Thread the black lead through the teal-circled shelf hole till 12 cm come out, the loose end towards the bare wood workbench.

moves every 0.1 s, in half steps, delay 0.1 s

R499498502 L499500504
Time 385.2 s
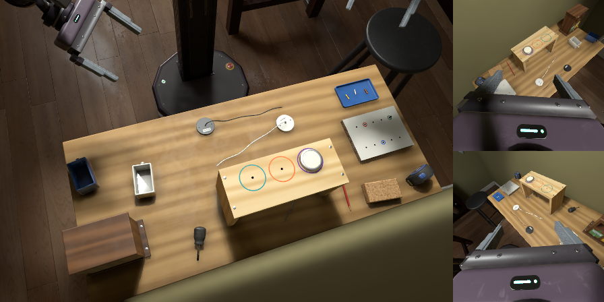C570 R456655358579558480467514407110e373640437 L590641381476568430410511542110e625623496

hold
Re505514491 L501498503
Re509526486 L501498503
Re509524486
Re509520488
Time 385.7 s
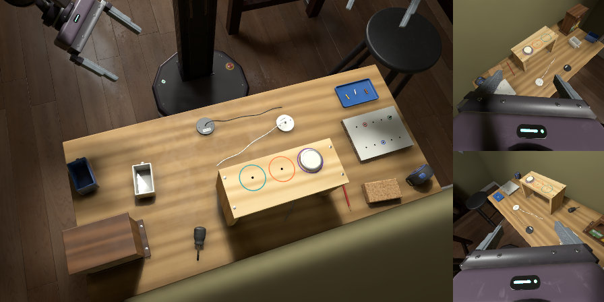C570 R456655358579558480467514407110e374644435 L590641381476568430410510542110e625623495

R500500504500500500476e511522489
R505506504500504500500e508518495
R509514504501508503500e504510501
R516526504505516504500
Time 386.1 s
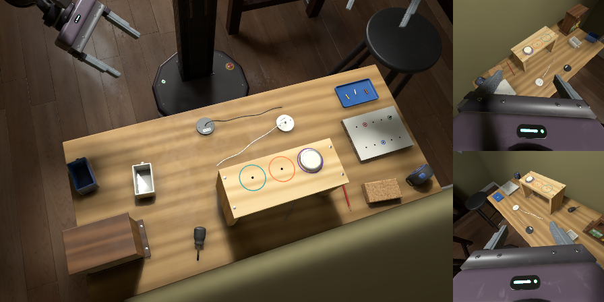C570 R457656358579558479465514408086e376648434 L590641381476568430410510542110e625623495

R524538505505522504500
R530548505506528507500
R535554504508532507500
R537556505506534507500
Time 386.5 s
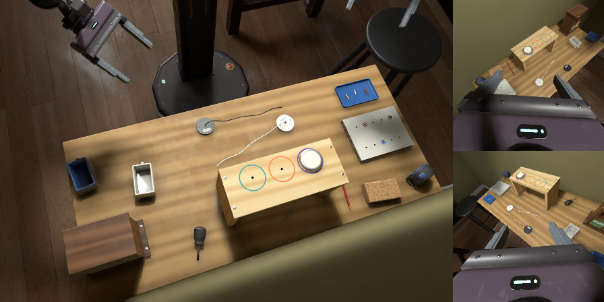C570 R463665358571563468448517416086e377652438 L590641381476568430410510542110e625623495

R534556506506534507500
R534556506508534507500
R534556506508534507500
R534554506506534507500
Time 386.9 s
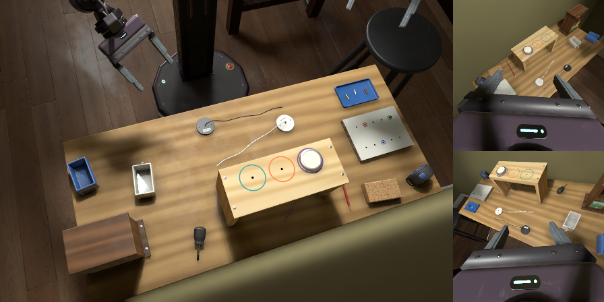C570 R470677359559568457429518431086e377652437 L590641382476568430410510541110e625623495

R531554508506532507500
R525550507506528507500e508474434
R519544505506526507500e527526446
R519542505507526505500e547568460
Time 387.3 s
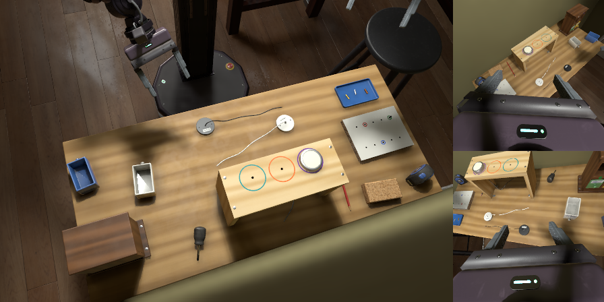C570 R477690360542574447413516454086e379648423 L590641381476568430410510541110e625623495

R527548508507528505500
R531556509508532507500
R533558510507532509500
R536552507505530508500e622606493
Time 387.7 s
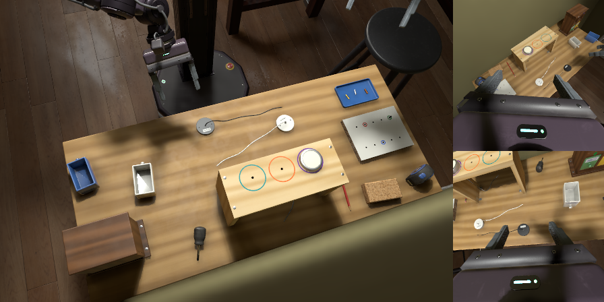C570 R484702361526578444404515476086e396669416 L590641382476568430410511541110e625623495

R529540507504524506500e630616553
R518534509505520504500e602590575
R509534510507520505500e561546548
R512534509505522504500e534518517
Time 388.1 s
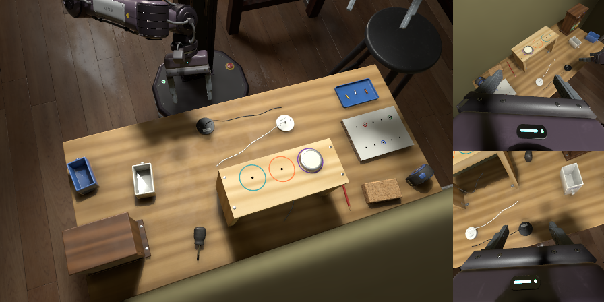C570 R490711362513581443401511494086e418687427 L590641382476568430410510541110e625622496

R521544508506526507500e527508495
R527554508506530507500e532506482
R531556509508534507500e541506475
R530554511508534507500e550506480
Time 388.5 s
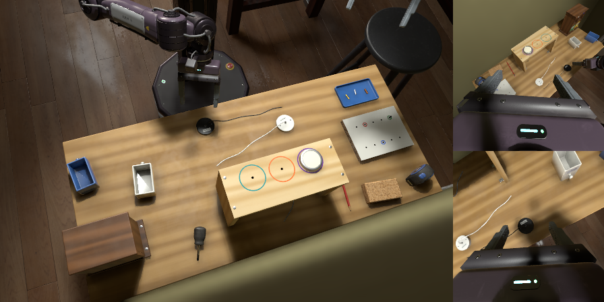C570 R496721364497584447401506516086e425689424 L590641381476568430410510542110e625623495

R527548512506528507500e549506482
R522538510505522504500e542504486
R512526507504516501500e530502490
R507516505502510501500
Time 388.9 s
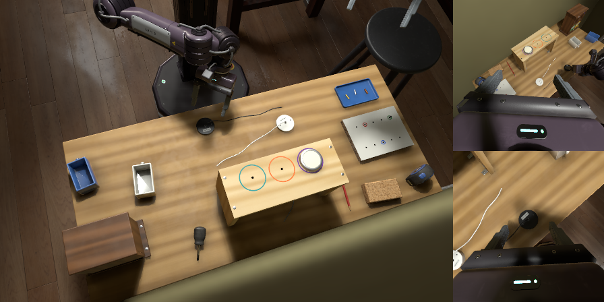C570 R502731366482586453407500536086e434690421 L590641382476568430410510541110e625623496

hold
hold
hold
hold
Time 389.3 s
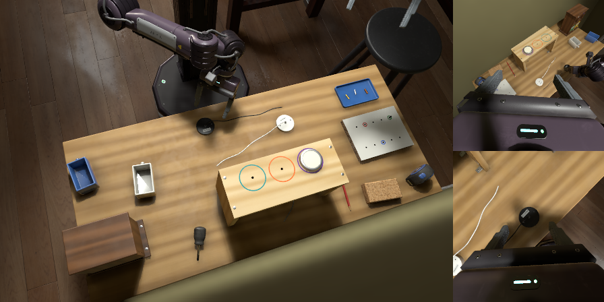C570 R503733366481587454408500538086e435690421 L590641382476568430410510542110e625623495

hold
R495498502
hold
hold
R496510494500500500497
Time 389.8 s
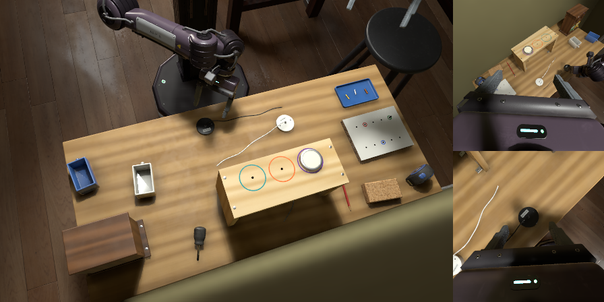C570 R502732366481587454408500538086e435690421 L590641382476568430410510542110e625623495

R492520486
R489534479
R486544474
R486544474
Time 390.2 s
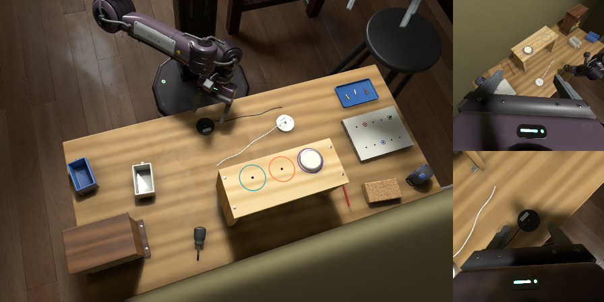C570 R500740362480587454408499538083e432687414 L590641382476568430410510542110e625623495

R488538476
R490528486
R494516493499500497500
R495506496
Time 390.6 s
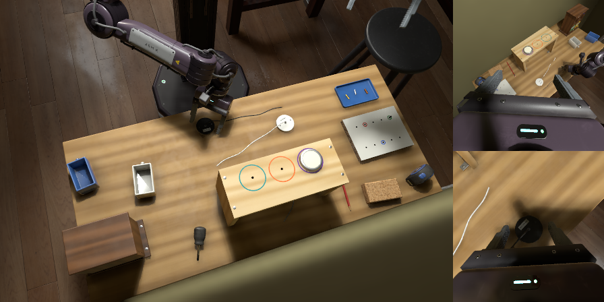C570 R499747358481587454408500538083e430683407 L590641381476568430410510542110e625622496

R496500499
hold
R499500502500500500467
hold
R497498501
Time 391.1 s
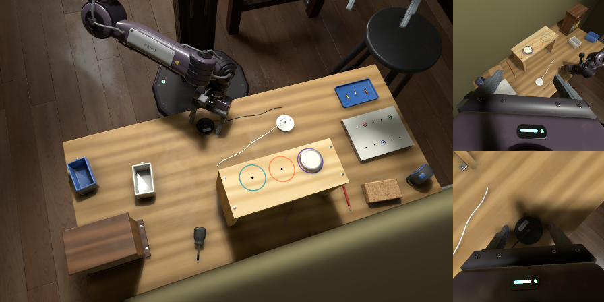C570 R499747357481587454408500538083e429682406 L590641382476568430410510542110e625623496

hold
hold
hold
hold
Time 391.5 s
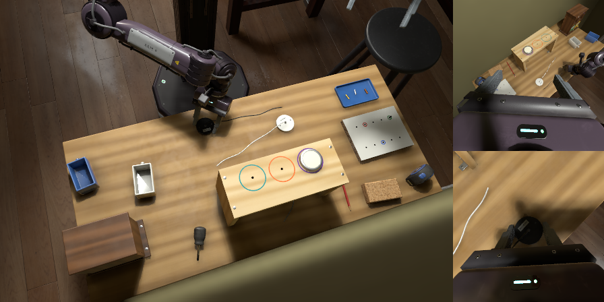C570 R499747357481586454408500538059e429682407 L590641382476568430410510542110e625623496

hold
R499492502
R500484500
R503472499500496500500
R505460498500492500500
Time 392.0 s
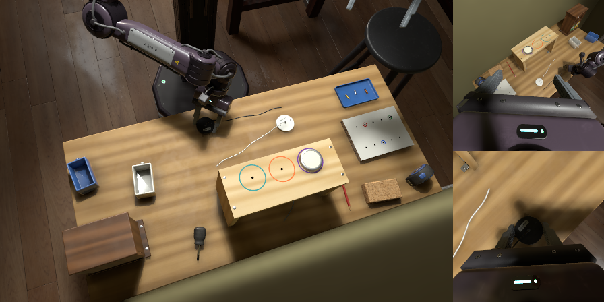C570 R499745357481586454408500538059e430684408 L590641381476568430410510542110e625623496

R508446495498490499500
R512434492497488501500
R515422489497486501500
R516412487496482500500
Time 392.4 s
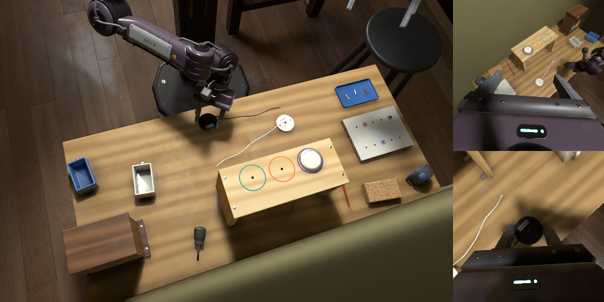C570 R502732356485586451404500530059e434688415 L590641382476568430410510542110e625623496

R519404484496480500500
R522400482496478500500
R520400480496478500500e559508520
R519400477496478500500
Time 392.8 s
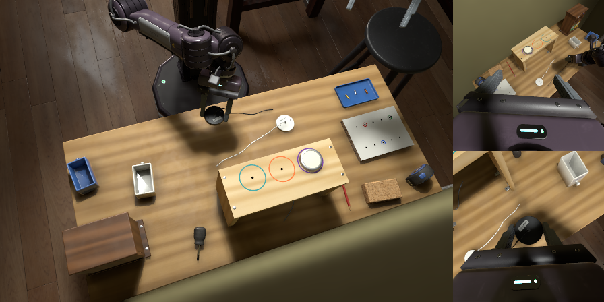C570 R506711352493585447401501514059e447691422 L590641382476568430410510542110e625623496

R519400473494478500500
R518402468494478500500
R516406463496478500500e566480482
R513408460496480499500e548476469
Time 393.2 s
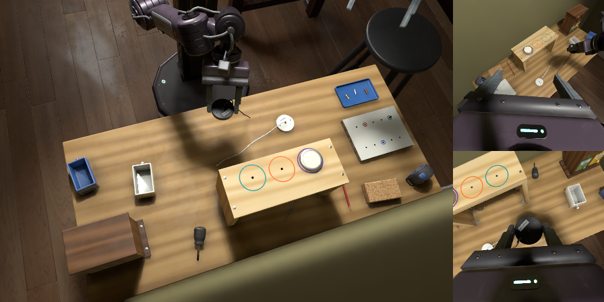C570 R511689345503583444400501497059e463689422 L590641382476568430410510542110e625623495

R511410453496482499500e532472454
R509410448496482500500e525468445
R510412446496480500500e522464442
R508414443496480500500e528456442
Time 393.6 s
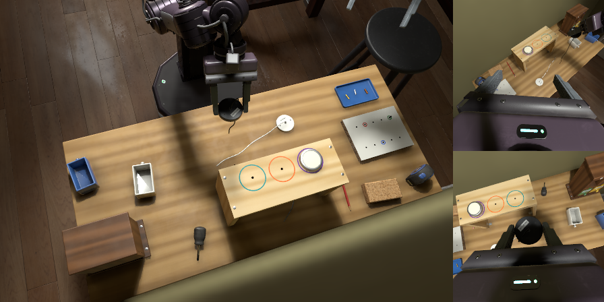C570 R514669334511582444402501483059e470682412 L590641382476568430410510542110e625623495

R509414441494482500500
R509416441494484498500
R509422441496484499500
R510430440496484500500
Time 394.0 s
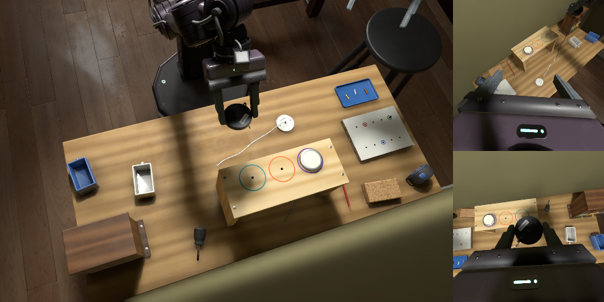C570 R517651320519581444405501469059e478669400 L590641381476568430410510541110e625622496

R512442438496486500500
R513452437498488499500
R515462437498492499500
R516472440496494499500
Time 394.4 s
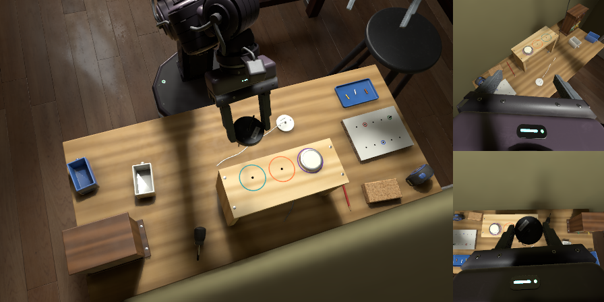C570 R520639306524580445409500459059e479655389 L590641381476568430410510541110e625622496

R514482445496494499500
R512490451
R510496461498498499500
R507498471
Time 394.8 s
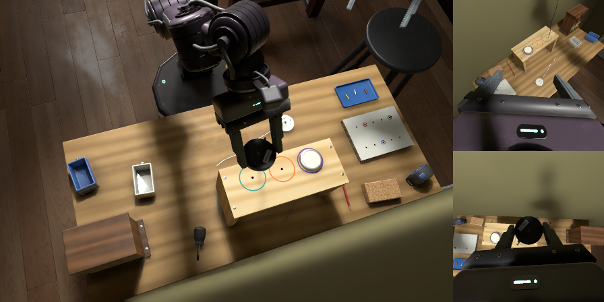C570 R524636294526579445410500456059e476646382 L590641381476568430410510541110e625622496

R503500482
R500500489
hold
hold
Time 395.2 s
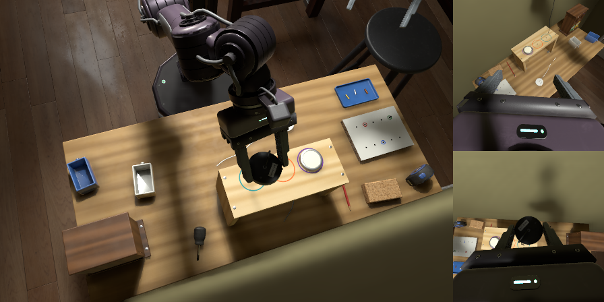C570 R526636289527579445410500456059e475643381 L590641381476568430410510542110e625622496

hold
hold
hold
R497498503500498500500
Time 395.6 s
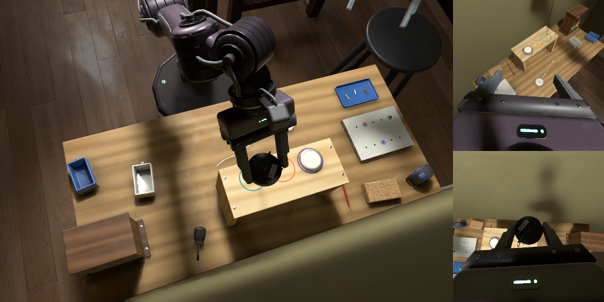C570 R526636289527579445410500456059e475644381 L590641381476568430410510542110e625622496

hold
hold
hold
hold
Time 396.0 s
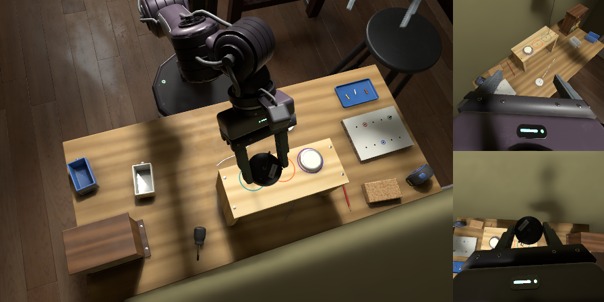C570 R526636289527579445411500455059e475643381 L590641381476568430410510542110e625622496

hold
hold
hold
hold
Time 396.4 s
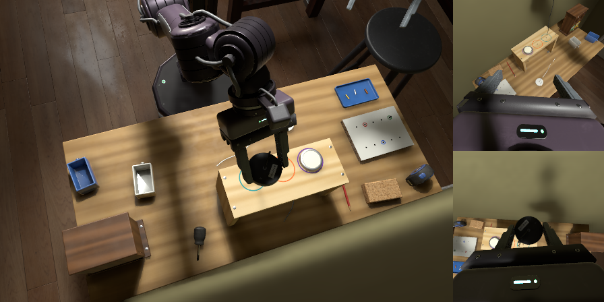C570 R526636290527579445411500455059e475643381 L590641381476568430410510542110e625622496

hold
hold
hold
hold
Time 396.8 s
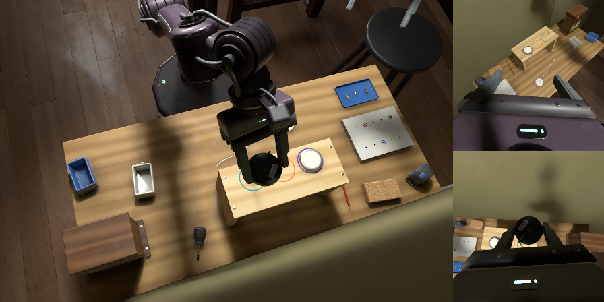C570 R526636290527579445411500455059e475643381 L590641381476568430410510542110e625622496

hold
hold
hold
hold
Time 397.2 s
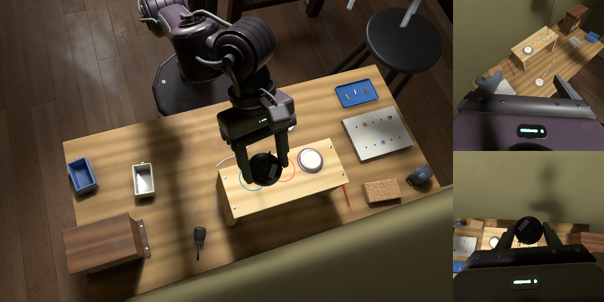C570 R526636290527579445411500455059e475643381 L590641381476568430410510542110e625622496

hold
hold
hold
hold
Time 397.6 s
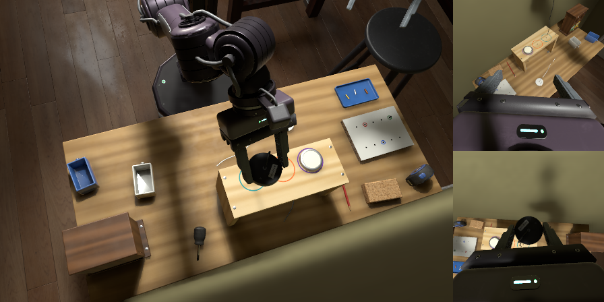C570 R526636290527579445411500455059e475643381 L590641381476568430410510542110e625622496

hold
R497500503
R495502502
R496504500
R496506500
R497508501
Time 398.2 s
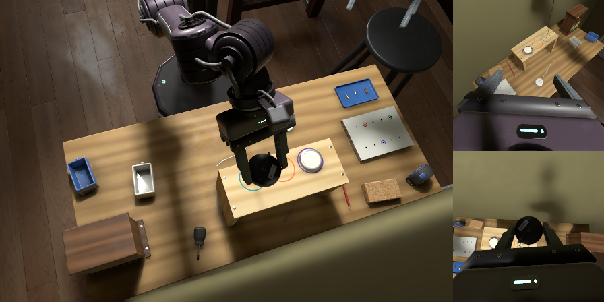C570 R525637289527579445411500455059e474644381 L590641381476568430410510542110e625622496

R498510499
R496512499
R496514500
R496512500
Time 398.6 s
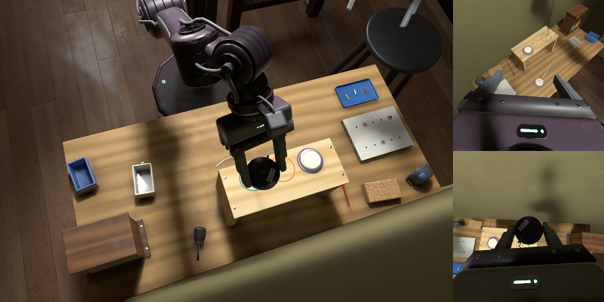C570 R525640289527579445411500455059e473645381 L590641381476568430410510542110e625622496

R496510499
R496508499
R496506500
R495504502
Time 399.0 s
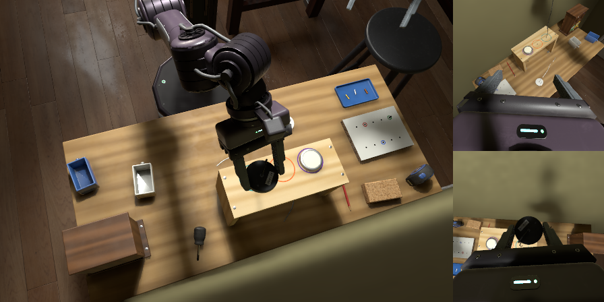C570 R525642288527579445411500455059e473646381 L590641381476568430410510542110e625622496

hold
R497500503
R497500501
hold
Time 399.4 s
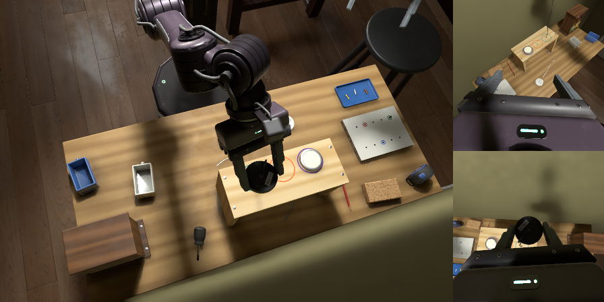C570 R525643288527579445411500455059e472647381 L590641381476568430410510542110e625622496

hold
hold
hold
hold
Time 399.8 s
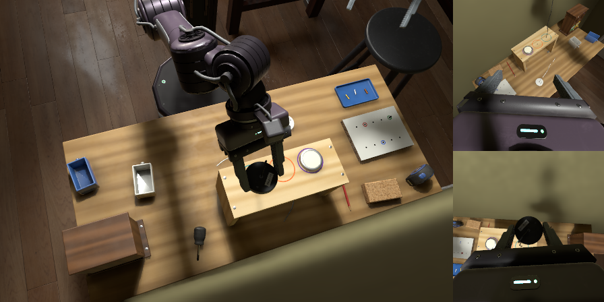C570 R525643288527579445411500455059e472647381 L590641381476568430410510542110e625622496

hold
hold
hold
hold
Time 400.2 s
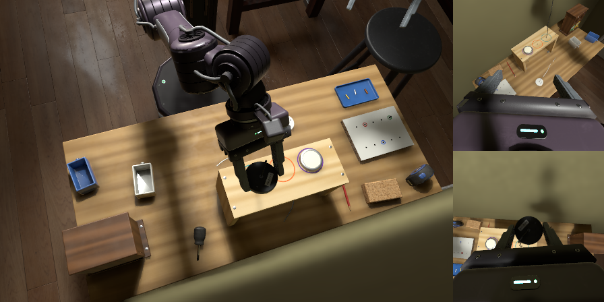C570 R525643288527579445411500455059e472647381 L590641381476568430410510542110e625622496

hold
hold
hold
hold
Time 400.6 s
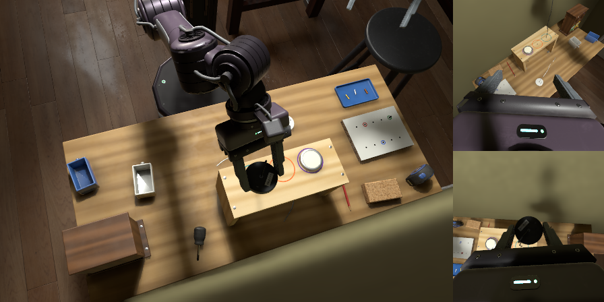C570 R525643288527579445411500455059e472647381 L590641381476568430410510542110e625622496

hold
hold
hold
hold
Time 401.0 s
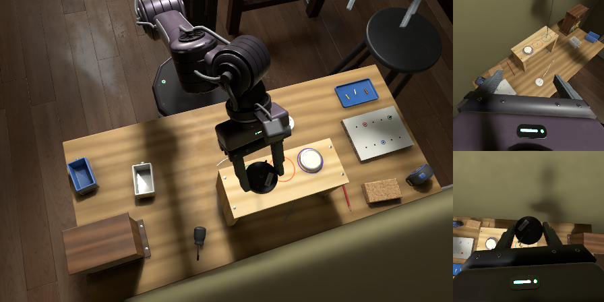C570 R525643288527579445411500455059e472647381 L590641381476568430410510542110e625622496

hold
hold
hold
hold
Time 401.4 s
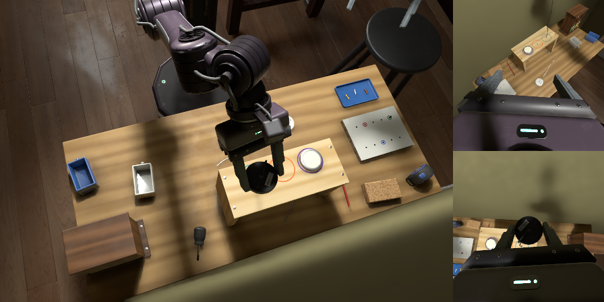C570 R525643288527579445411500455059e472647381 L590641381476568430410510542110e625622496

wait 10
R495498502
hold
hold
R495500502
hold
R496498500
R496498500
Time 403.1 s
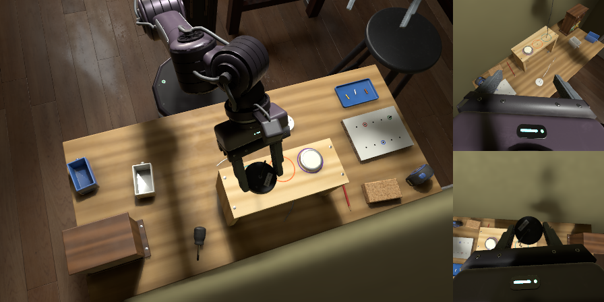C570 R525643287527579445411500455059e472647381 L590641381476568430410510542110e625622496

hold
R495498502
hold
R495500502
hold
R497502503
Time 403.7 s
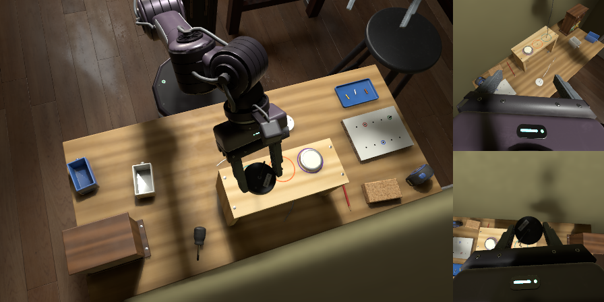C570 R525643287527579445411500455059e472647381 L590641381476568430410510542110e625622496

R497504503
R497504503
R497504501
R497506501
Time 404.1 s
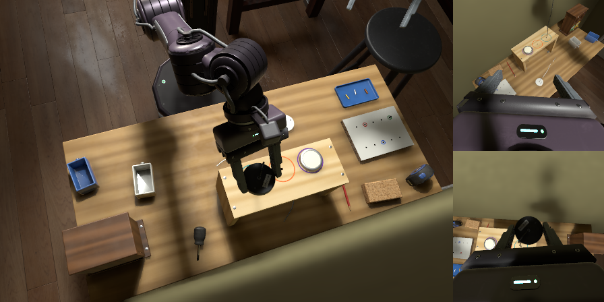C570 R525644287527579445411500455059e472647381 L590641381476568430410510542110e625622496

R497506503
R499504504
R499502504
hold
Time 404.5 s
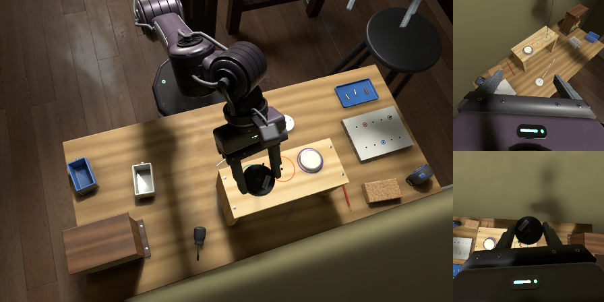C570 R525646287527579445411500455059e471648381 L590641381476568430410510542110e625622496

hold
hold
R498532506
R502566507
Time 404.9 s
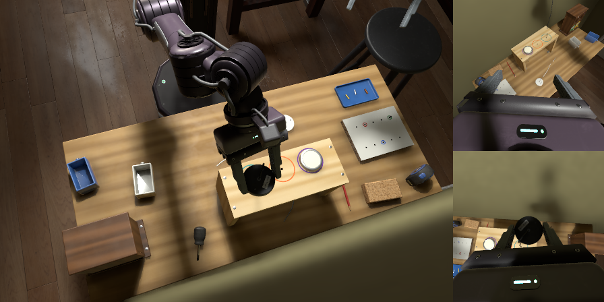C570 R525648288527579445411499455059e471650382 L590641382476568430410510542110e625622496

R502578501506500502500
R499568497509500504500
R497560501507500503500
R498552510504500501500
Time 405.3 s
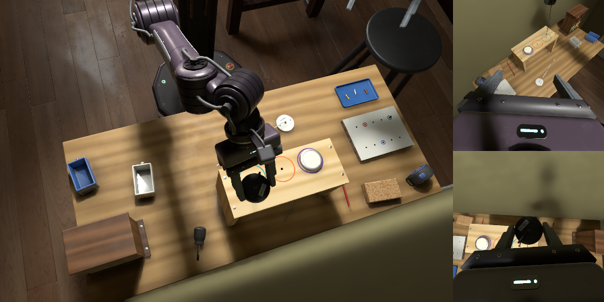C570 R526665287525582449411500455059e468654383 L590641381476568430410510542110e625622496

R497552514504500501500
R497554514
R498556512502500501500
R498556512502500501500
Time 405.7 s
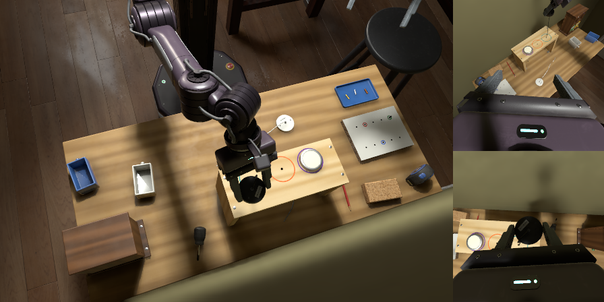C570 R526675289525583450411500455059e466658385 L590641382476568430410510542110e625622496

R498558510504500501500e494518511
R496558509504500501500
R497556507504500501500
R496554505504500501500
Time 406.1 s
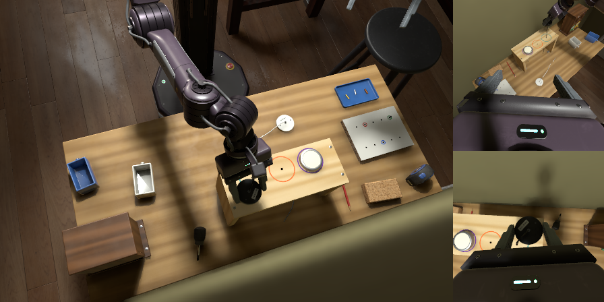C570 R526689291523585453411500455059e464663387 L590641381476568430410510542110e625622496

R497552503504500501500
R495544502
R495532502502500501500
R497522503
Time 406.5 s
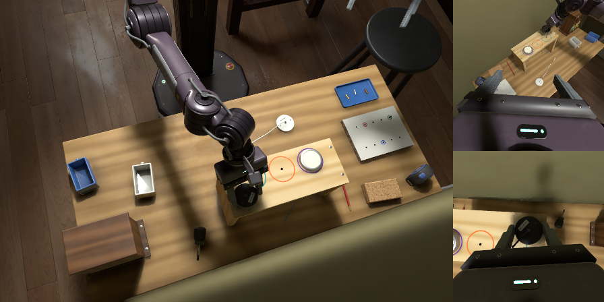C570 R526700291522586455410500455059e462665388 L590641381476568430410510542110e625622496

R497510503
R497504503
R497500501
hold
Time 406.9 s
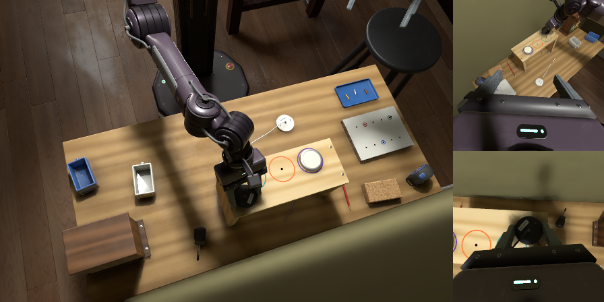C570 R526702291522587455411500455059e462665388 L590641382476568430410510542110e625622496

hold
hold
R497498503500500500518
hold
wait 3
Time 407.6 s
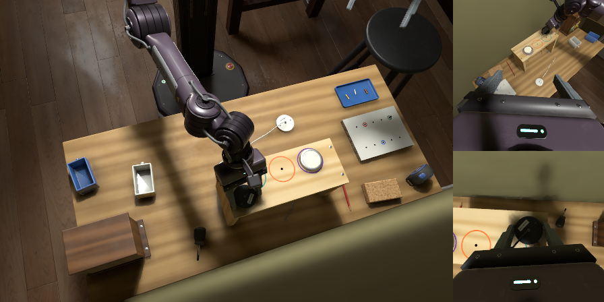C570 R526702291522587455411500455076e462665388 L590641381476568430410510542110e625622496

hold
R497496503
R496490505
R495478509
R493464512
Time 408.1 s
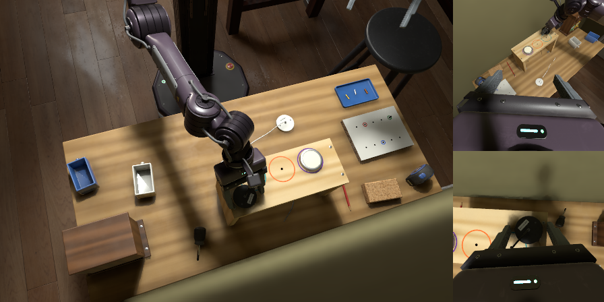C570 R526701292522587455411500455077e462665388 L590641381476568430410510542110e625622496

R488454521500500500533
R484450532499500497500
R477448545497500497500
R471450555496500499500
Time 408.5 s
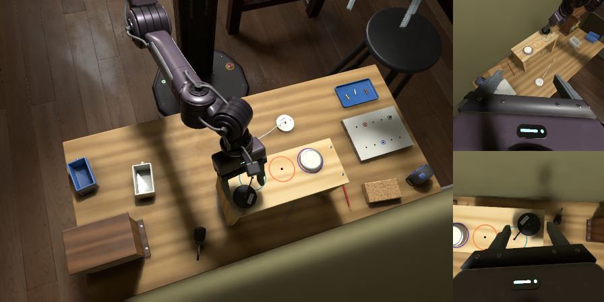C570 R523691297523586454410500455077e462670392 L590641381476568430410510542110e625622496

R466452562494500498500
R464452568493500495500
R465456566495500496500
R469462561496500499500e527528553
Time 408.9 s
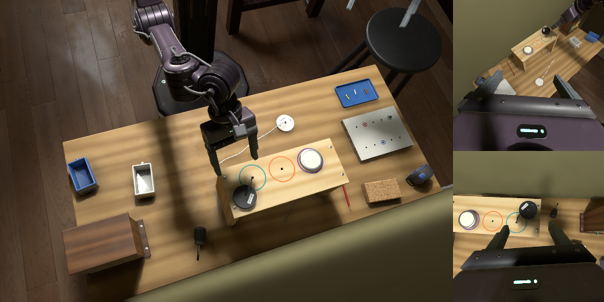C570 R516680311525583450410501455098e467678404 L590641382476568430410510542110e625622496

R476470547496500499500e519520541
R482480532e512508524
R489490517498500499500e507502509
R493496506
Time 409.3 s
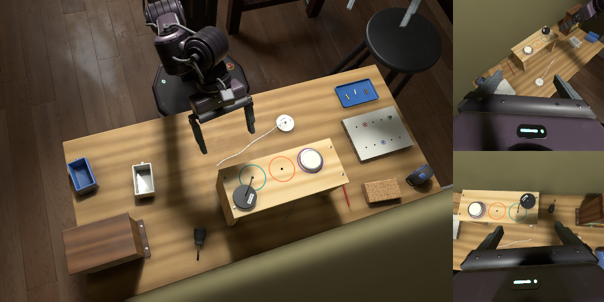C570 R512675319526581448411500455110e470681410 L590641382476567430410510542110e625622496

hold
hold
R499498504
hold
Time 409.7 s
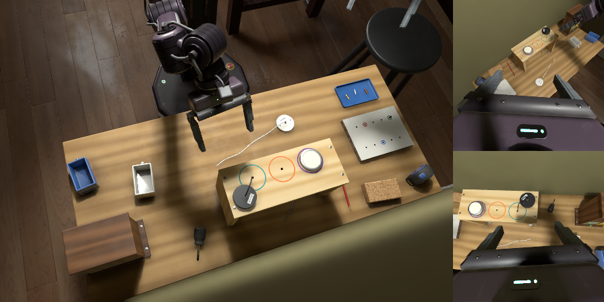C570 R512675320526581447410500456110e470681411 L590641381476568430410510542110e625623496

hold
hold
R497498501
hold
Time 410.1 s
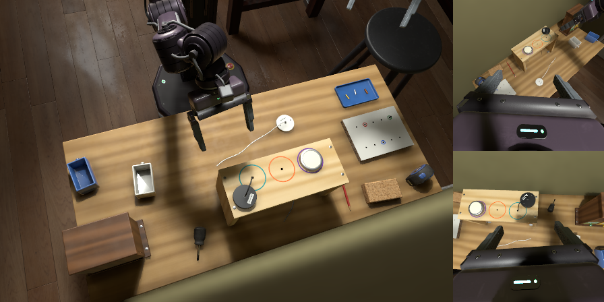C570 R512674320526581447410500455110e470681411 L590641382476568430410510542110e625623496

hold
hold
hold
hold
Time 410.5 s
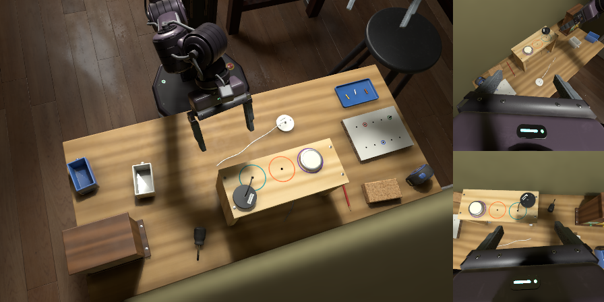C570 R512674320526581447410500455110e471681411 L590641382476568430410510542110e625623496

done
